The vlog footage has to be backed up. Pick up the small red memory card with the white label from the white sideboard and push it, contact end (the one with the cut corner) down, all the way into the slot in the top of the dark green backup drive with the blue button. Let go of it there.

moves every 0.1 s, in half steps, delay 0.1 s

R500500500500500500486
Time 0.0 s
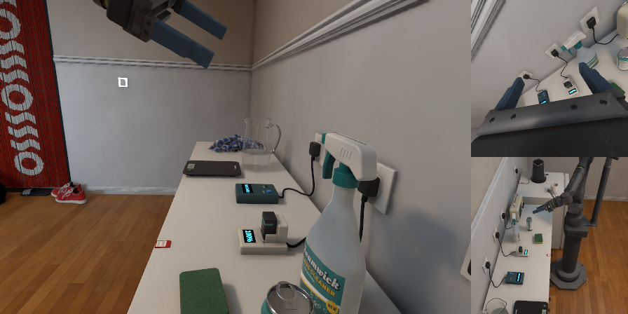C515 R493486348589544512491543410110

R495514503498498500500
R486538510495496503472
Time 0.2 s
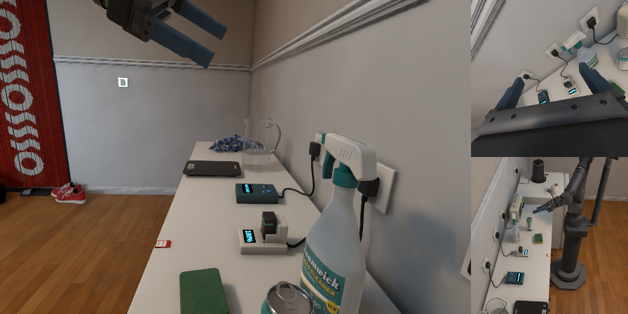C515 R493486348589544512491543410110

R477564516491494504500
R468584521487492505479
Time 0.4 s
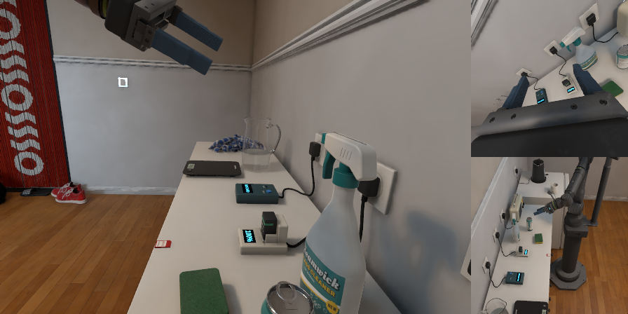C515 R491491349588546513492540409082

R465596523485492506500
R463600526484492508486
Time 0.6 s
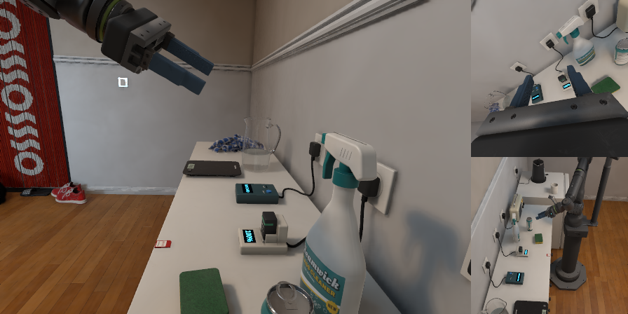C515 R488499351587548513494536407068

R465598525484490508500
R465596523483490506496
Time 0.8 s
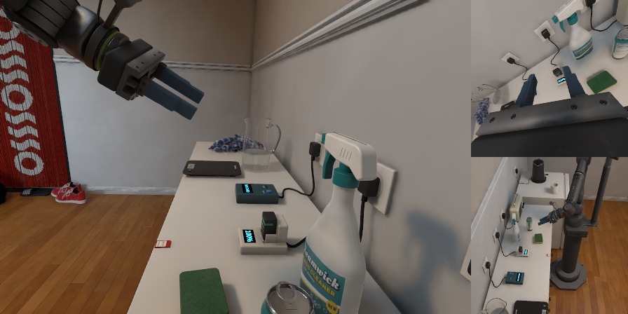C515 R484510354585551512496530405054

R463598524481490505500
R463598524481492505500
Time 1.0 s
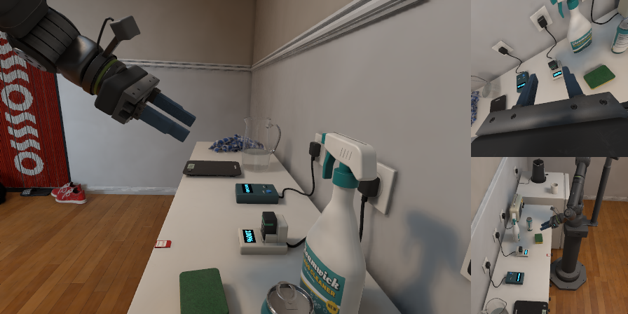C515 R480520356584553512499524403050

R465596523483492506500
R465598523483492506500
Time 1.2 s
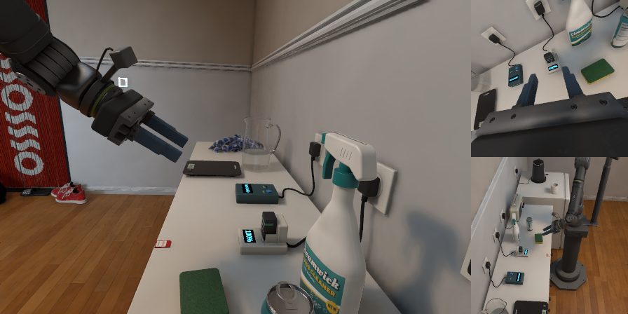C515 R477530359583555511501517401050

R464596522483492504500
R463598524484492504500
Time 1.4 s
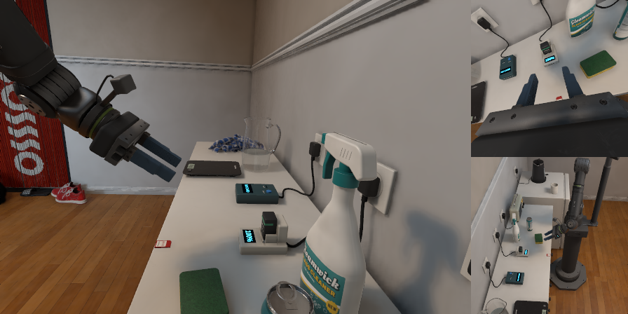C515 R473540361582557509504511401050

R463596524486492503500
R465596525488494503500
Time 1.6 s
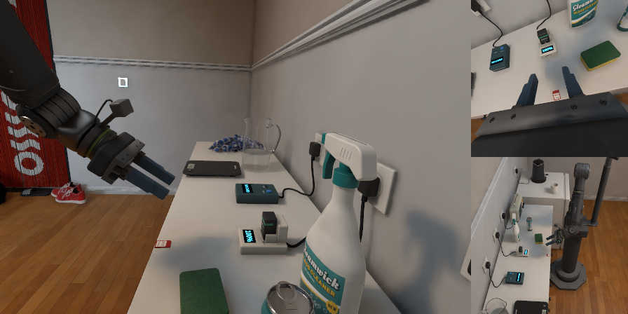C515 R469550363581558509506506400050

R469588522490494502500
R472576520494496501500
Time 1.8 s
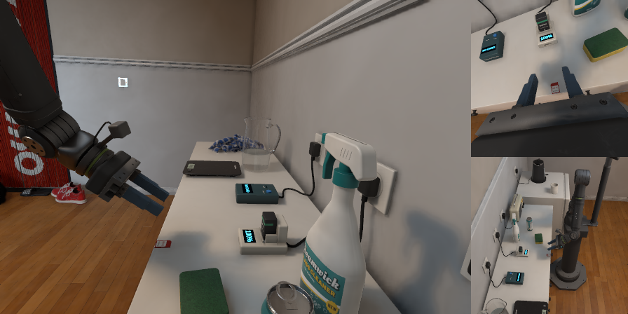C515 R466559366580559508508502400050

R475562515
R483546513499498502500
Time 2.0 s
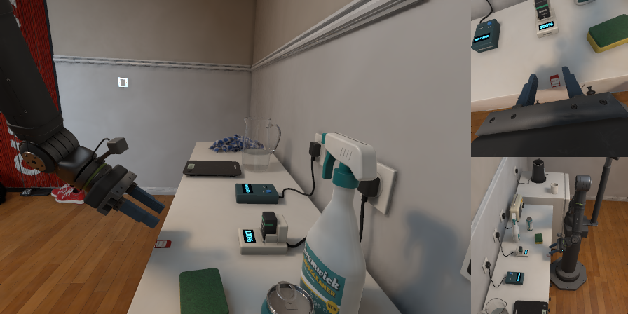C515 R463567368580559508509500400050

R489528507
R495512503500500502500
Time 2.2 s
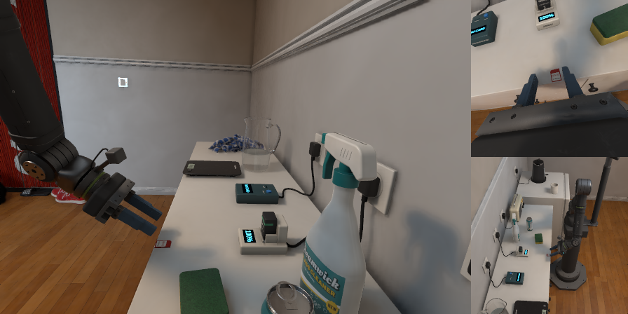C515 R461571369580560508510499401050

R498502500
hold
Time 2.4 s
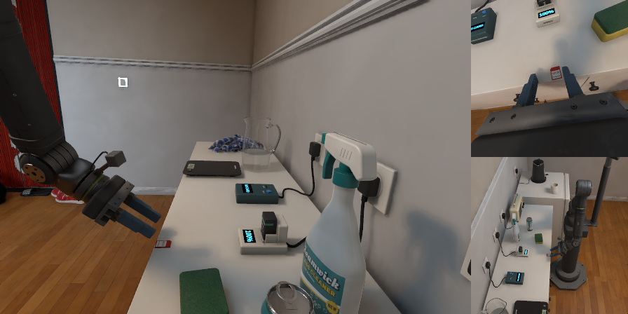C515 R461572369580560508510500400050

R502500500500500500487
R503508495
R508520490
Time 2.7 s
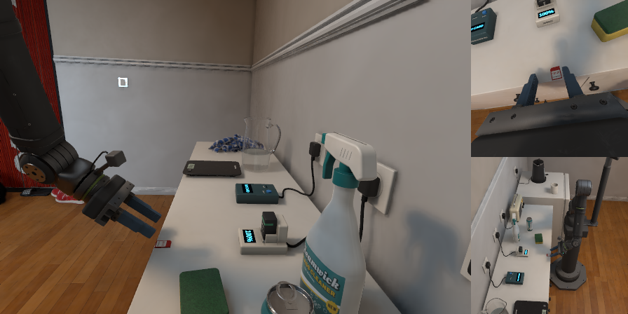C515 R461572369579560508510500400050

R510528489
R510532491
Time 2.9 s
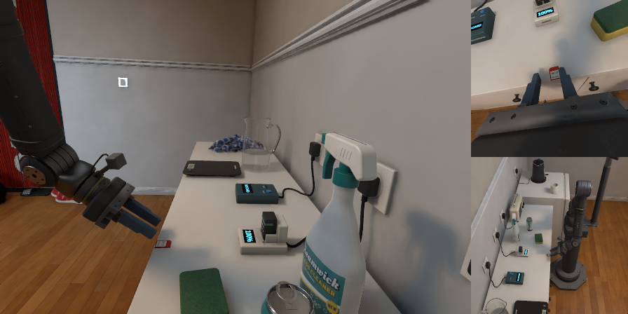C515 R462574368579560508510500400037

R507526494
R505520497
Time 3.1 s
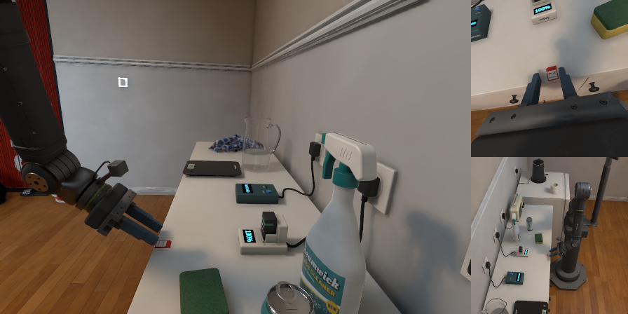C515 R463577367579560508510500400037

R504510499
hold
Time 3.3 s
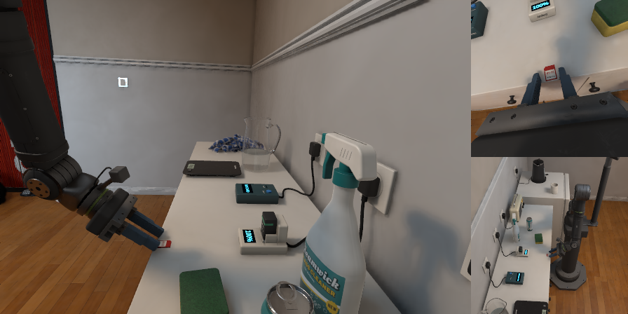C515 R463579367580560508510500400037

hold
R502502501500500500479
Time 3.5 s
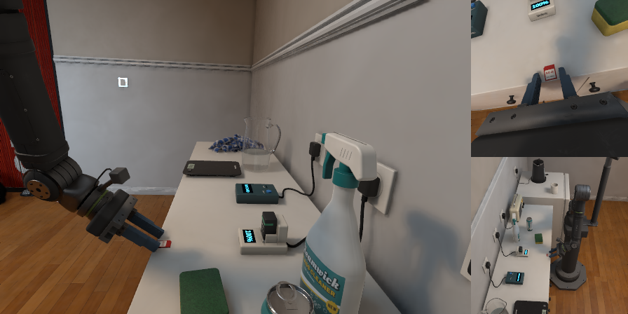C515 R463579367579560508510500400037

hold
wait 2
R502502500
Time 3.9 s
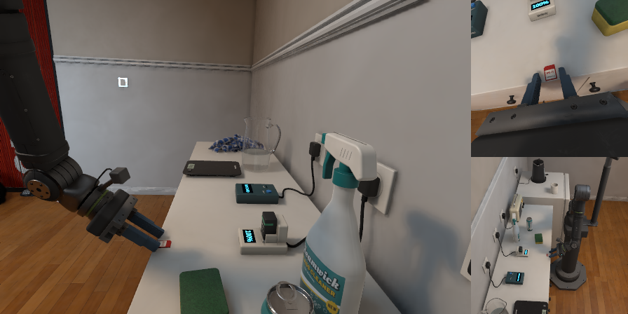C515 R463579367580560508510500400035

hold
hold
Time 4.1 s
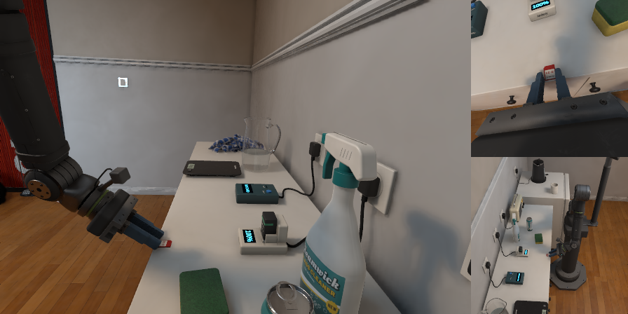C515 R463579367580560508510500400023

R500496500500500500492
R496486499
R493474498
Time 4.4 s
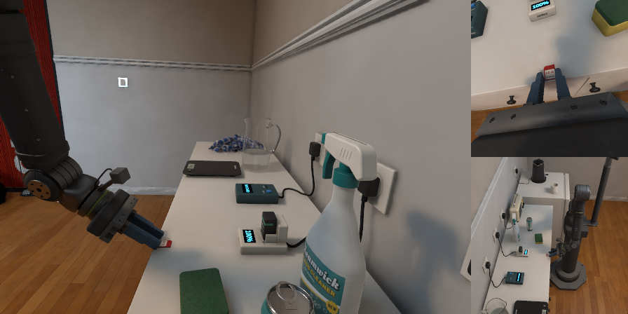C515 R463579367580560508510500400023

R491466498
R492470500
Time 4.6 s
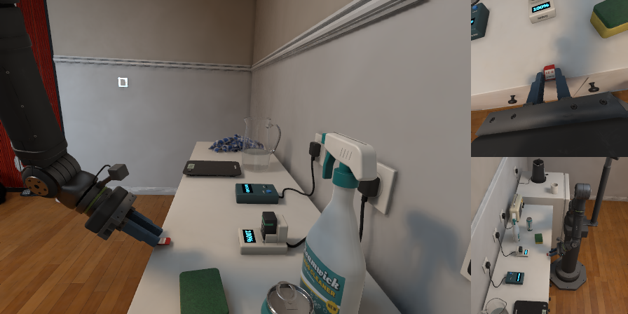C515 R463577367580560508510500400023

R494480501
R496492501
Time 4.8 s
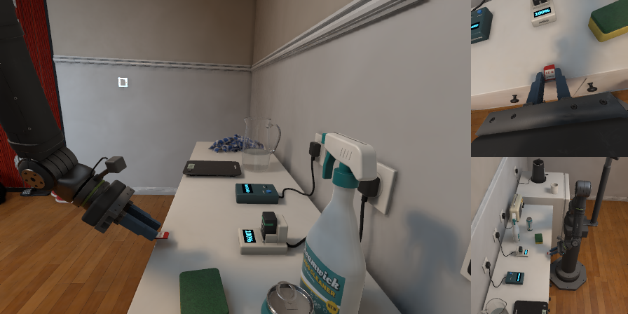C515 R462573366579560508510500400023

R498496500
hold
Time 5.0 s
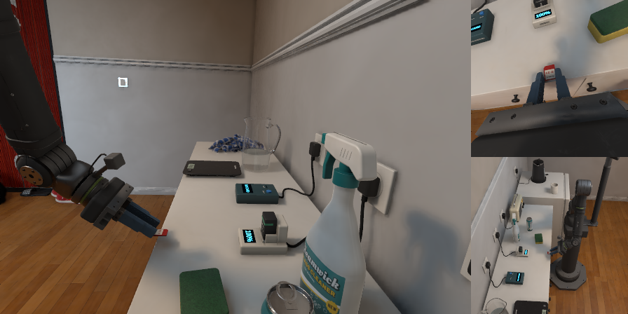C515 R461572367580560508510500400023

hold
hold
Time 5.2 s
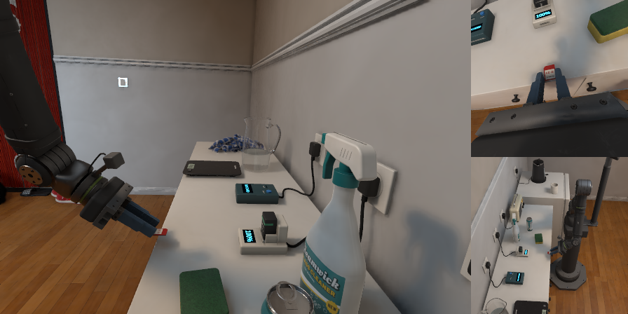C515 R461572367580560508510500400023

R502490500509504502500
R502478501517510502500
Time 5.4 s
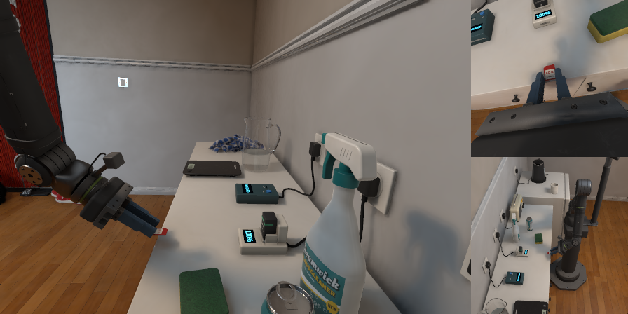C515 R461572367580560508510500400023

R503466503526516504500
R506462507530518503500
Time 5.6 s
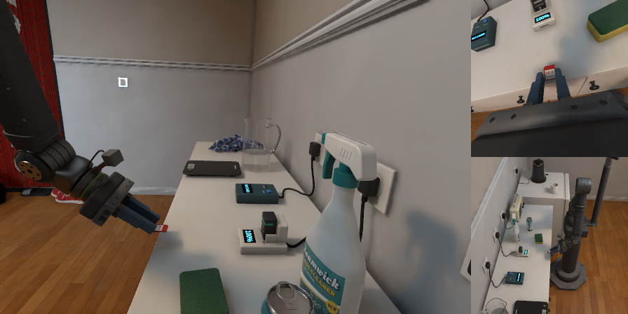C515 R462570367579560509507506400023

R508460508532520504500
R511462512532522504500
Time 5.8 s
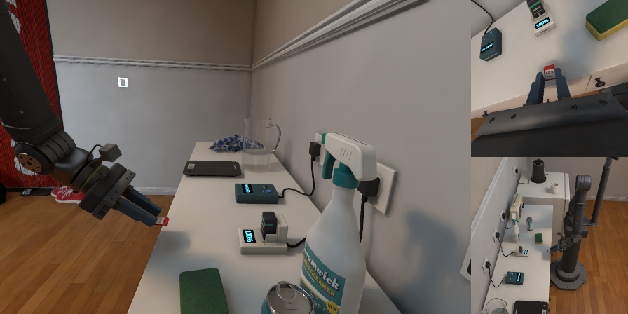C515 R462565368579560511499519402023

R514464513532522504500
R516466514532522502500
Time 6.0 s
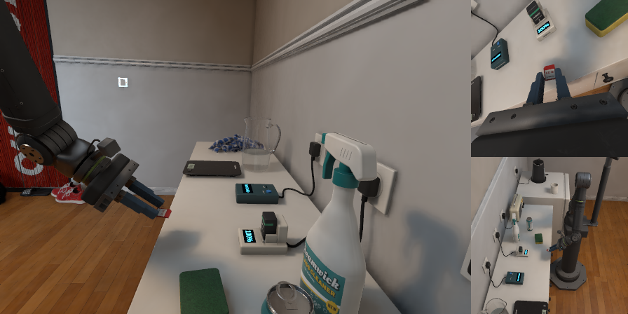C515 R463561369579560511490530405023

R517468518532522502500
R518468522532524504500
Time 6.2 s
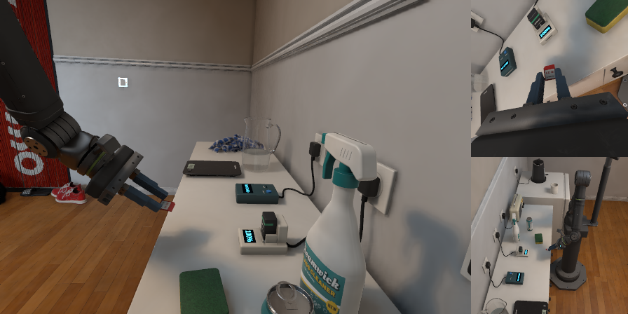C515 R465559370579560512485538409023

R520470522530524505500
R522472523530524505500
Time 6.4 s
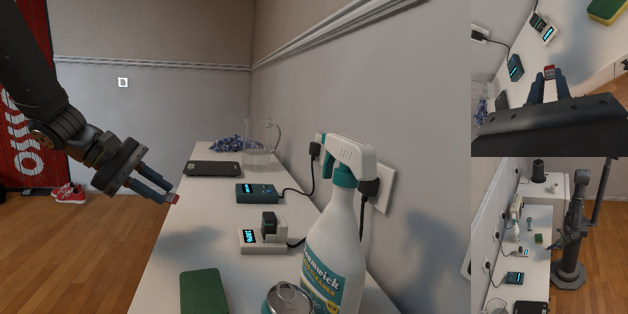C515 R467554373579560512474550417023

R523476525532522502500
R526476528532524502500
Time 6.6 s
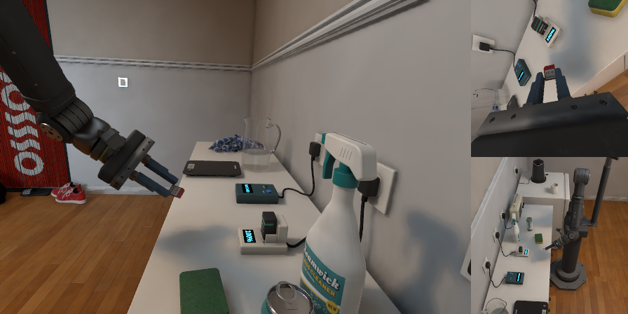C515 R469552375579560511467558426023

R526478530530524505500
R529480532530524505500
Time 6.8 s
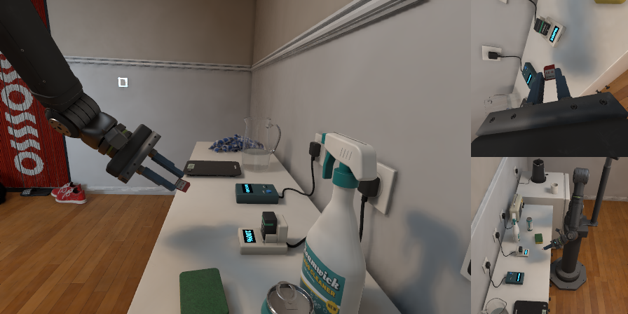C515 R472549378580559511460565435023

R531480531532524504500
R531482533532524502500
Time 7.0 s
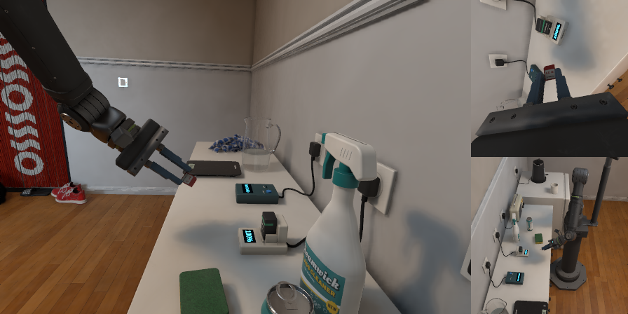C515 R475547381580560511454571447023

R534484535530524503500
R534486537530524503500
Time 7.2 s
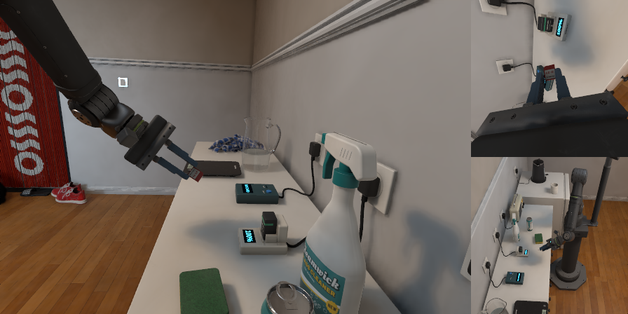C515 R478546385580559511449576459023

R534488537530524503500
R534488537530524503500
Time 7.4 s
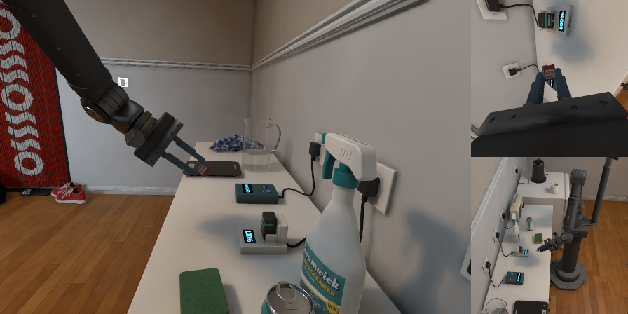C515 R482544389580559510445579472023

R537490540530524503500
R537492540532524502500
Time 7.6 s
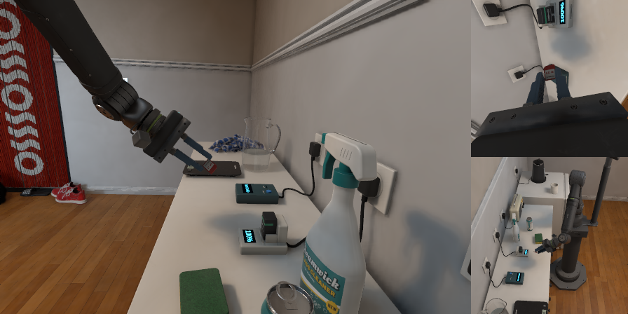C515 R485543392580559509442580485023

R540494542532524502500
R538496542532524502500
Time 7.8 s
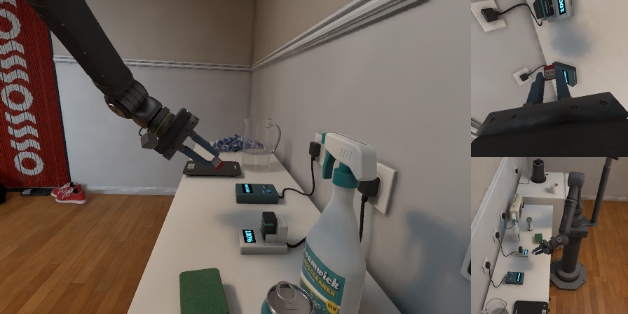C515 R489542397580559508441581500023

R540498542530524503500
R538500542530522503500
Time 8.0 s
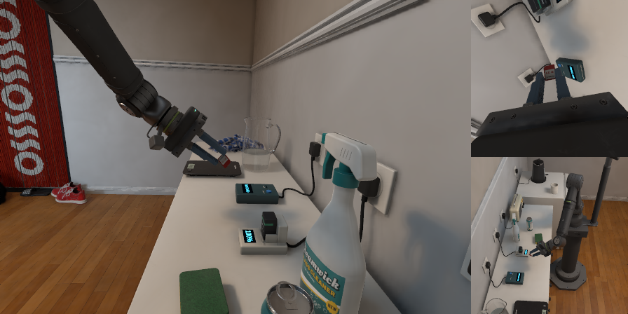C515 R493542401581559508441579514023

R540502543532524502500
R540504543532524502500
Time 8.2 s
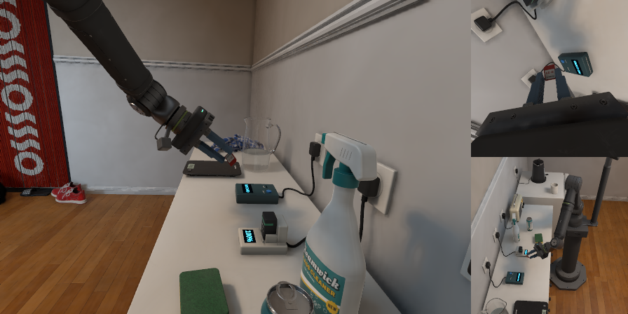C515 R497542405581559507442577527023

R540506542532524502500
R540506542530522503500
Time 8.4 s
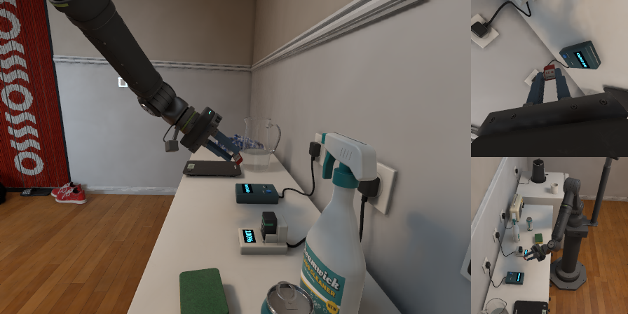C515 R502542410581559507444572541023

R540510542530522503500
R538512542532524502500
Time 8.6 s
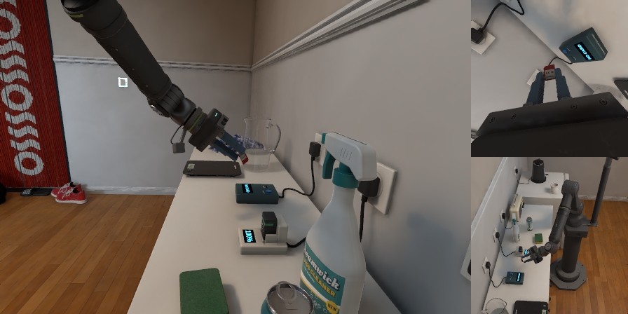C515 R506543414581559506447567553023

R535514539532524502500
R537518538532522502500
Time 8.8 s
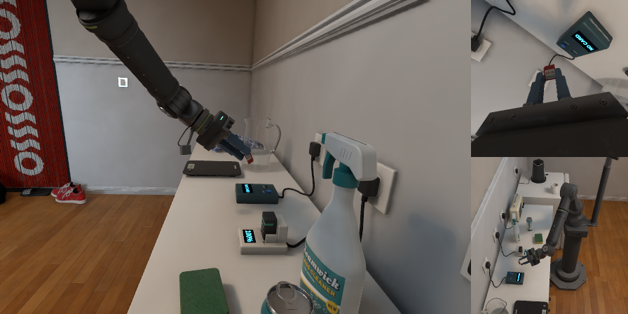C515 R510545418581559506452560564023

R536520536532522502500
R534524537532524502500
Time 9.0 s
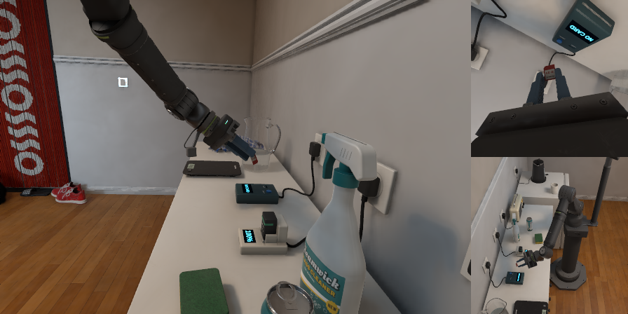C515 R513547422580559506457551574023

R529524534530524503500
R529530532530524505500
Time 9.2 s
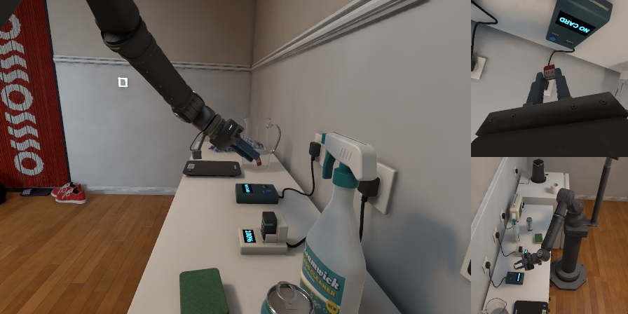C515 R517549426580559505464542583023

R528532528530524505500
R525536527530524505500
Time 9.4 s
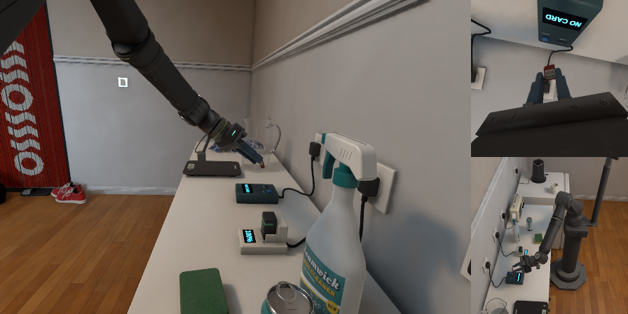C515 R520552429580560504471532590023

R520538522530524503500
R517542518530524503500
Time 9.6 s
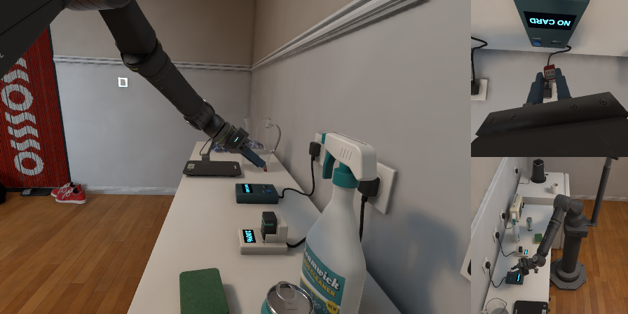C515 R522556431579561504478522595023

R511540512526522504500
R506536509522520505500
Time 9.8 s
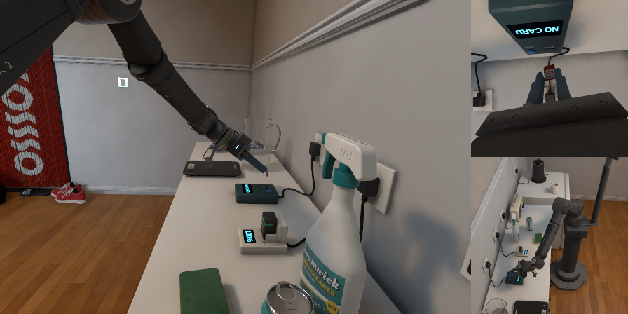C515 R524560433579561503487512598023

R503528503516514504500
R502520501509508502500
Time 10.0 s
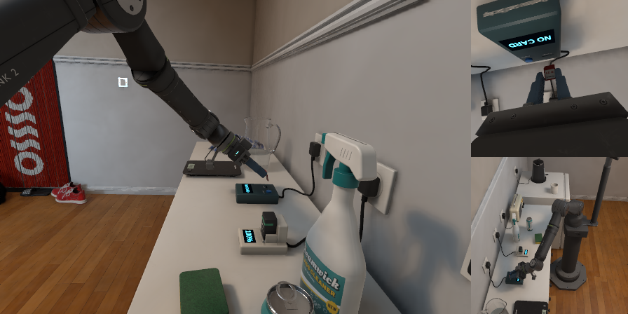C515 R524564434578563502493505600023

R500508500504504501500
hold
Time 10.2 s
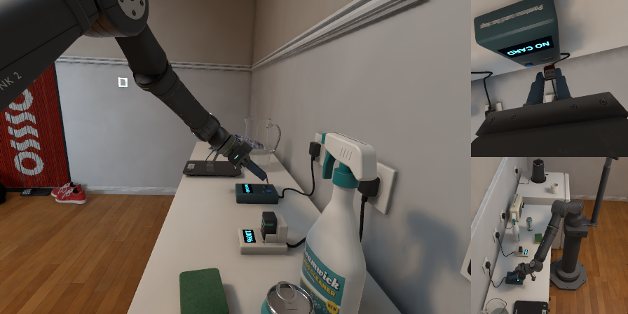C515 R524565434578563502495502600023

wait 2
R498504500
R498510499
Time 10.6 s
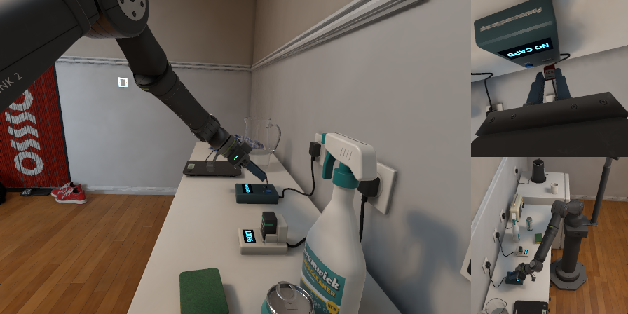C515 R524566434578563502496502600023

R496512499
R498508499500500498500
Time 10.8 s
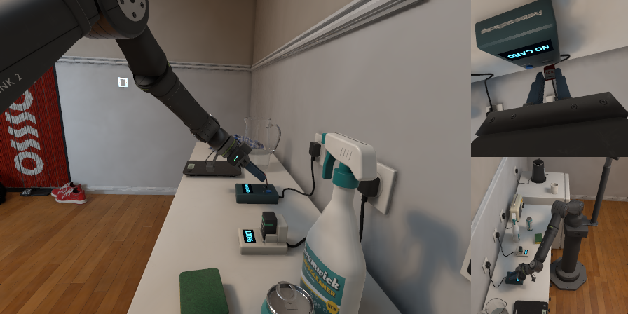C515 R524566434578563502496502600023

hold
hold
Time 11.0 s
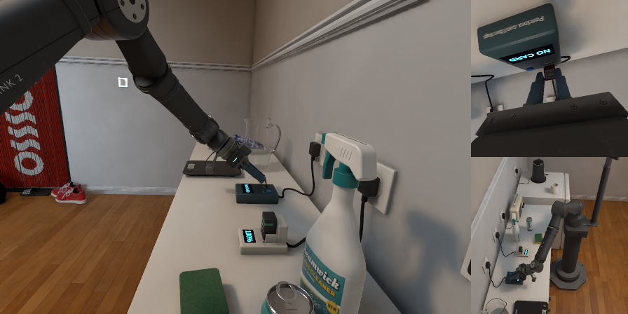C515 R524567434578563502496502600023

hold
hold
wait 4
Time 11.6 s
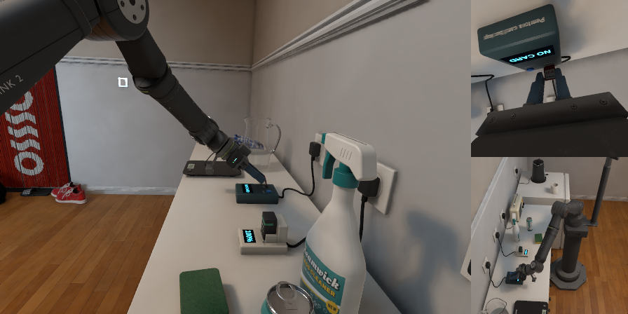C515 R524567434578562502496502600023

R500502500500500502500
hold
R500504500500500502500
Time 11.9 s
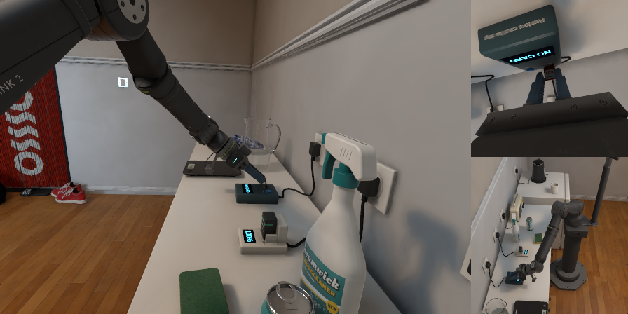C515 R524568434578563502496502600023

hold
R500504500
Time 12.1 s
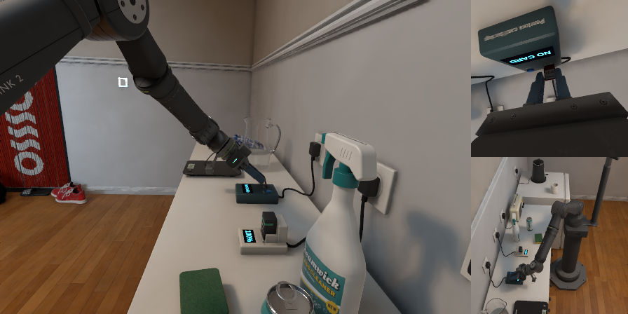C515 R524568434577563502496502600023

R498504499499500502500
R500504500499500513500
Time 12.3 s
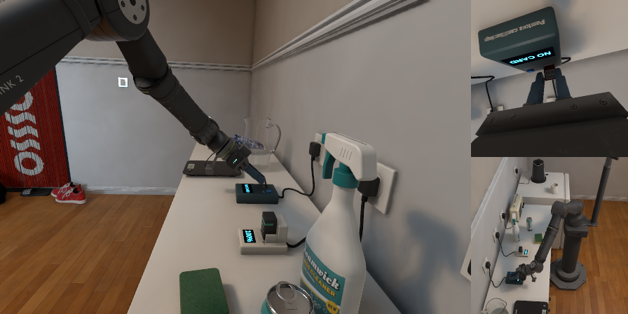C515 R524568434577563502496502600023

R504502499498500525500
R510504499498500533500
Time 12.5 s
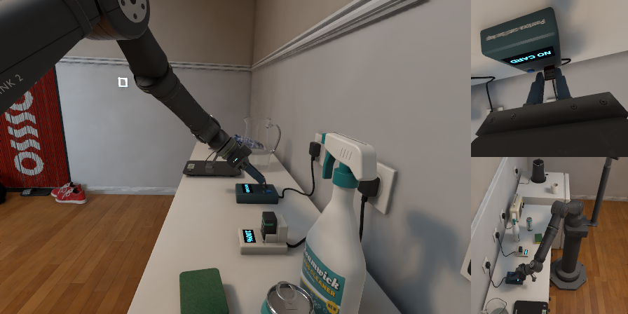C515 R524568434574567502496502600023

R508506500498498533500
R505502503499498521500
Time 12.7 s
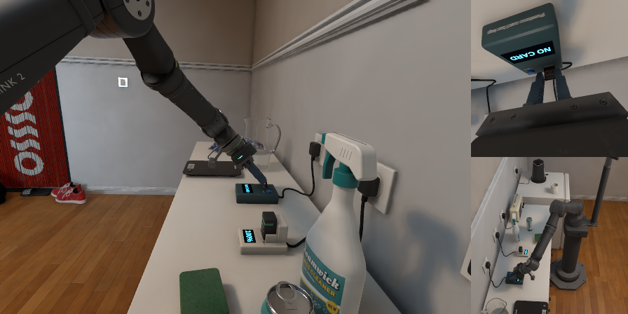C515 R524569434565576501496502600023

hold
hold
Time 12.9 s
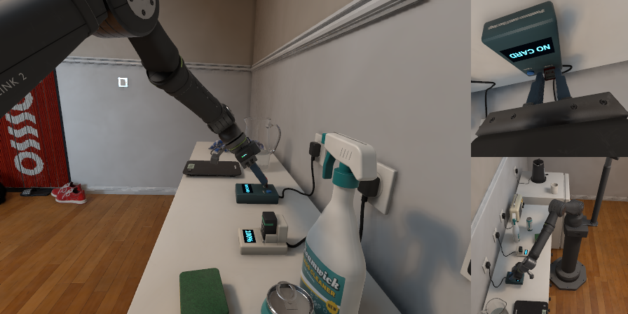C515 R525569434560580501495502600023

hold
R500504500
R500510500
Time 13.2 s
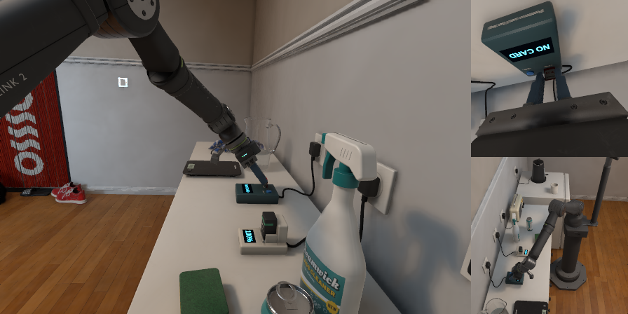C515 R525569434560580501495502600023

R500512500500500502500
R500512500500500506500
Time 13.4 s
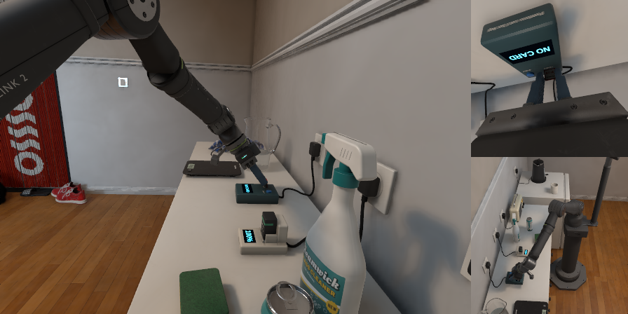C515 R525570434560580501495502600023

R500508500499500519500
R500506498499502529500
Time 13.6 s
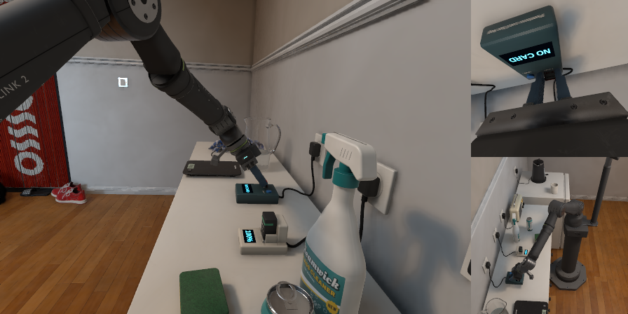C515 R525571434558581501495503600023

R500502500500502533500
R498502500498500532500
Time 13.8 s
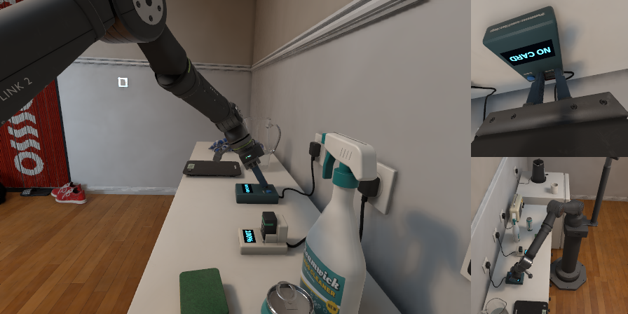C515 R525571434548588500495502600023

R498504500499500521500
R498506500
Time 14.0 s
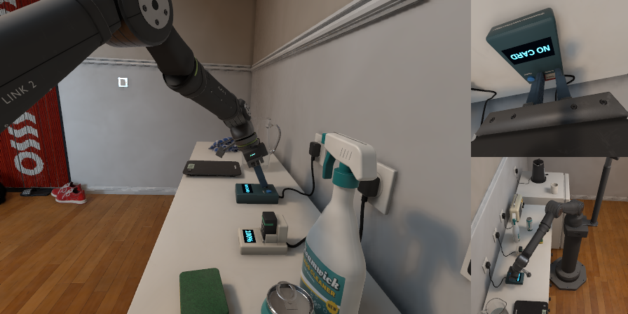C515 R525572434539592500495503600023

R498504500500500502500
R500502500
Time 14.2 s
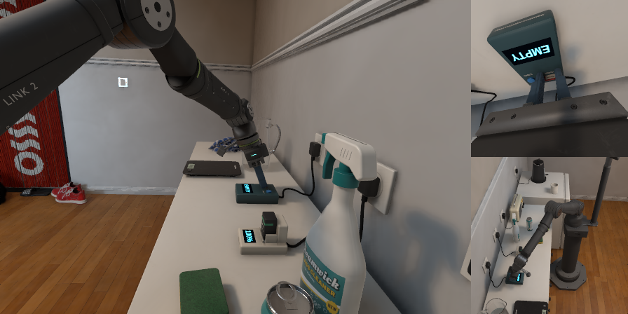C515 R525572434537593500495502600023

hold
hold
R500502500500500500511
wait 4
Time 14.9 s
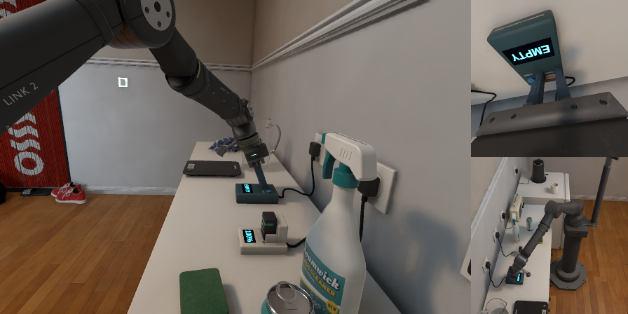C515 R525572434538593500495502600023

hold
R500492500
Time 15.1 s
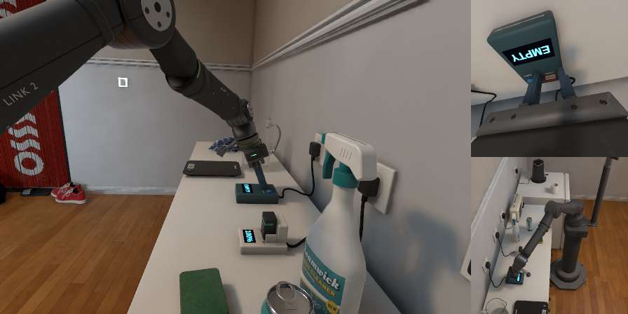C515 R524572434537593500495502600034

R500476500
R495450497
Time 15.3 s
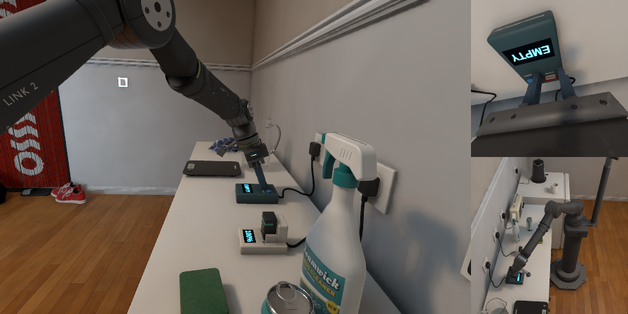C515 R524572434537593500495502600034

R486428493
R475420484
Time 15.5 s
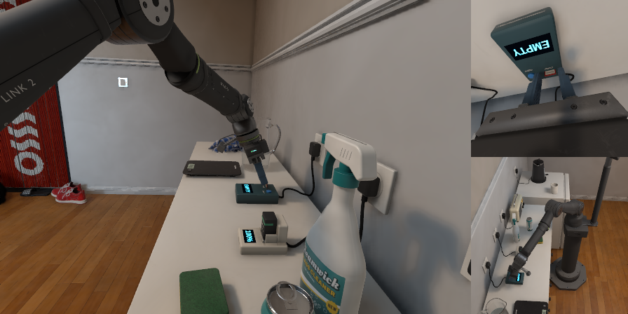C515 R524567434537593500495502600034

R464426474
R463442468
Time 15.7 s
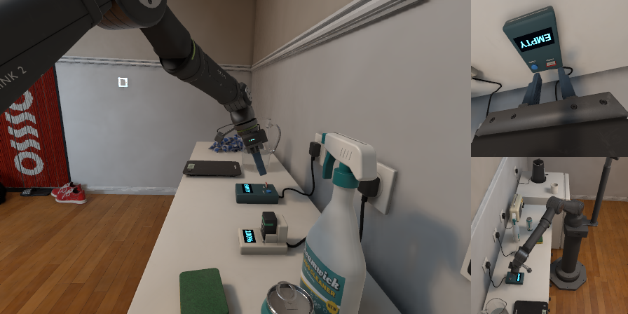C515 R522559432538593500495502600034

R470464473
R485484481
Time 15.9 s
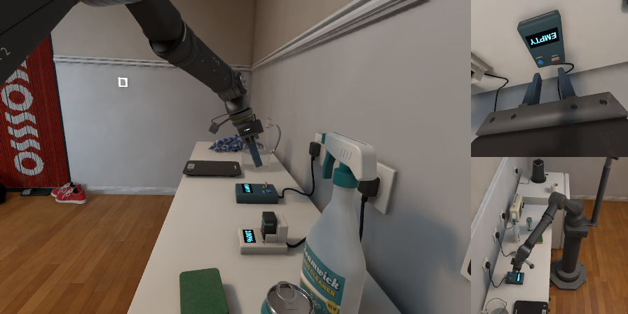C515 R518553429538593500495502600034

R494496491
R500500498
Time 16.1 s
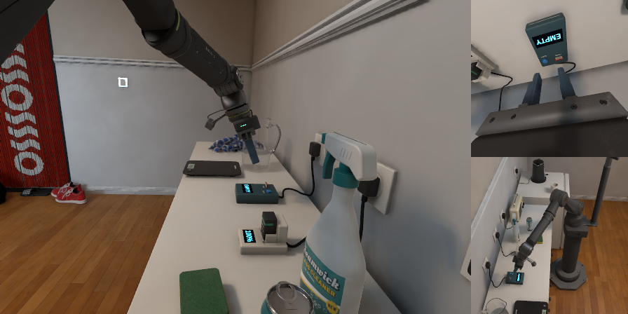C515 R516551427538593500495502600034

hold
hold
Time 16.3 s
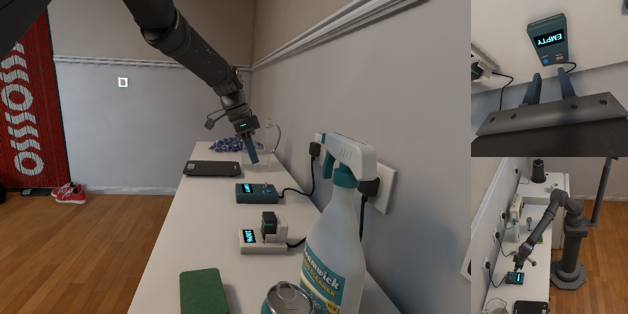C515 R516551427538593500495502600034

hold
R500500500
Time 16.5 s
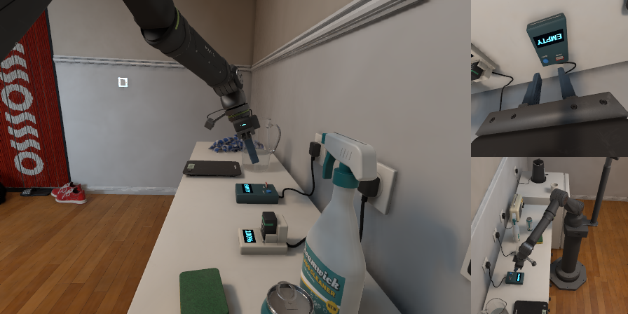C515 R516551427537593500495502600034

hold
hold
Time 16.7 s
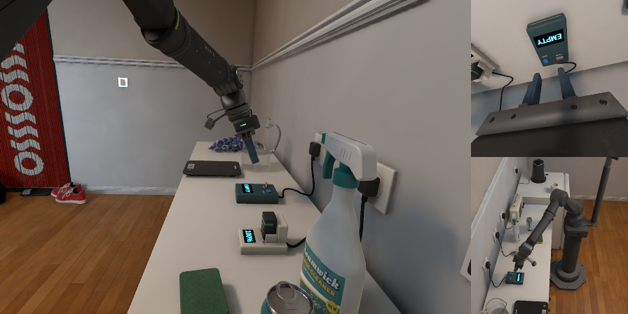C515 R516551427537593500495502600034

hold
hold
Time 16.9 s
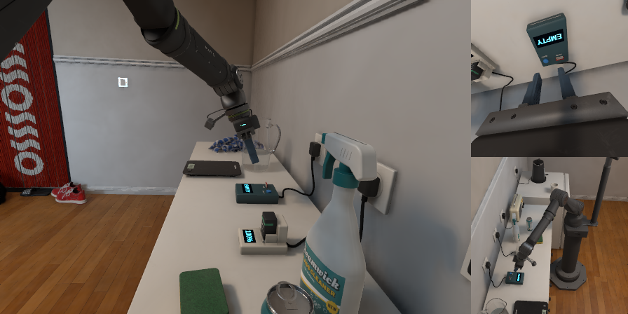C515 R516551427537593500495502600034

done
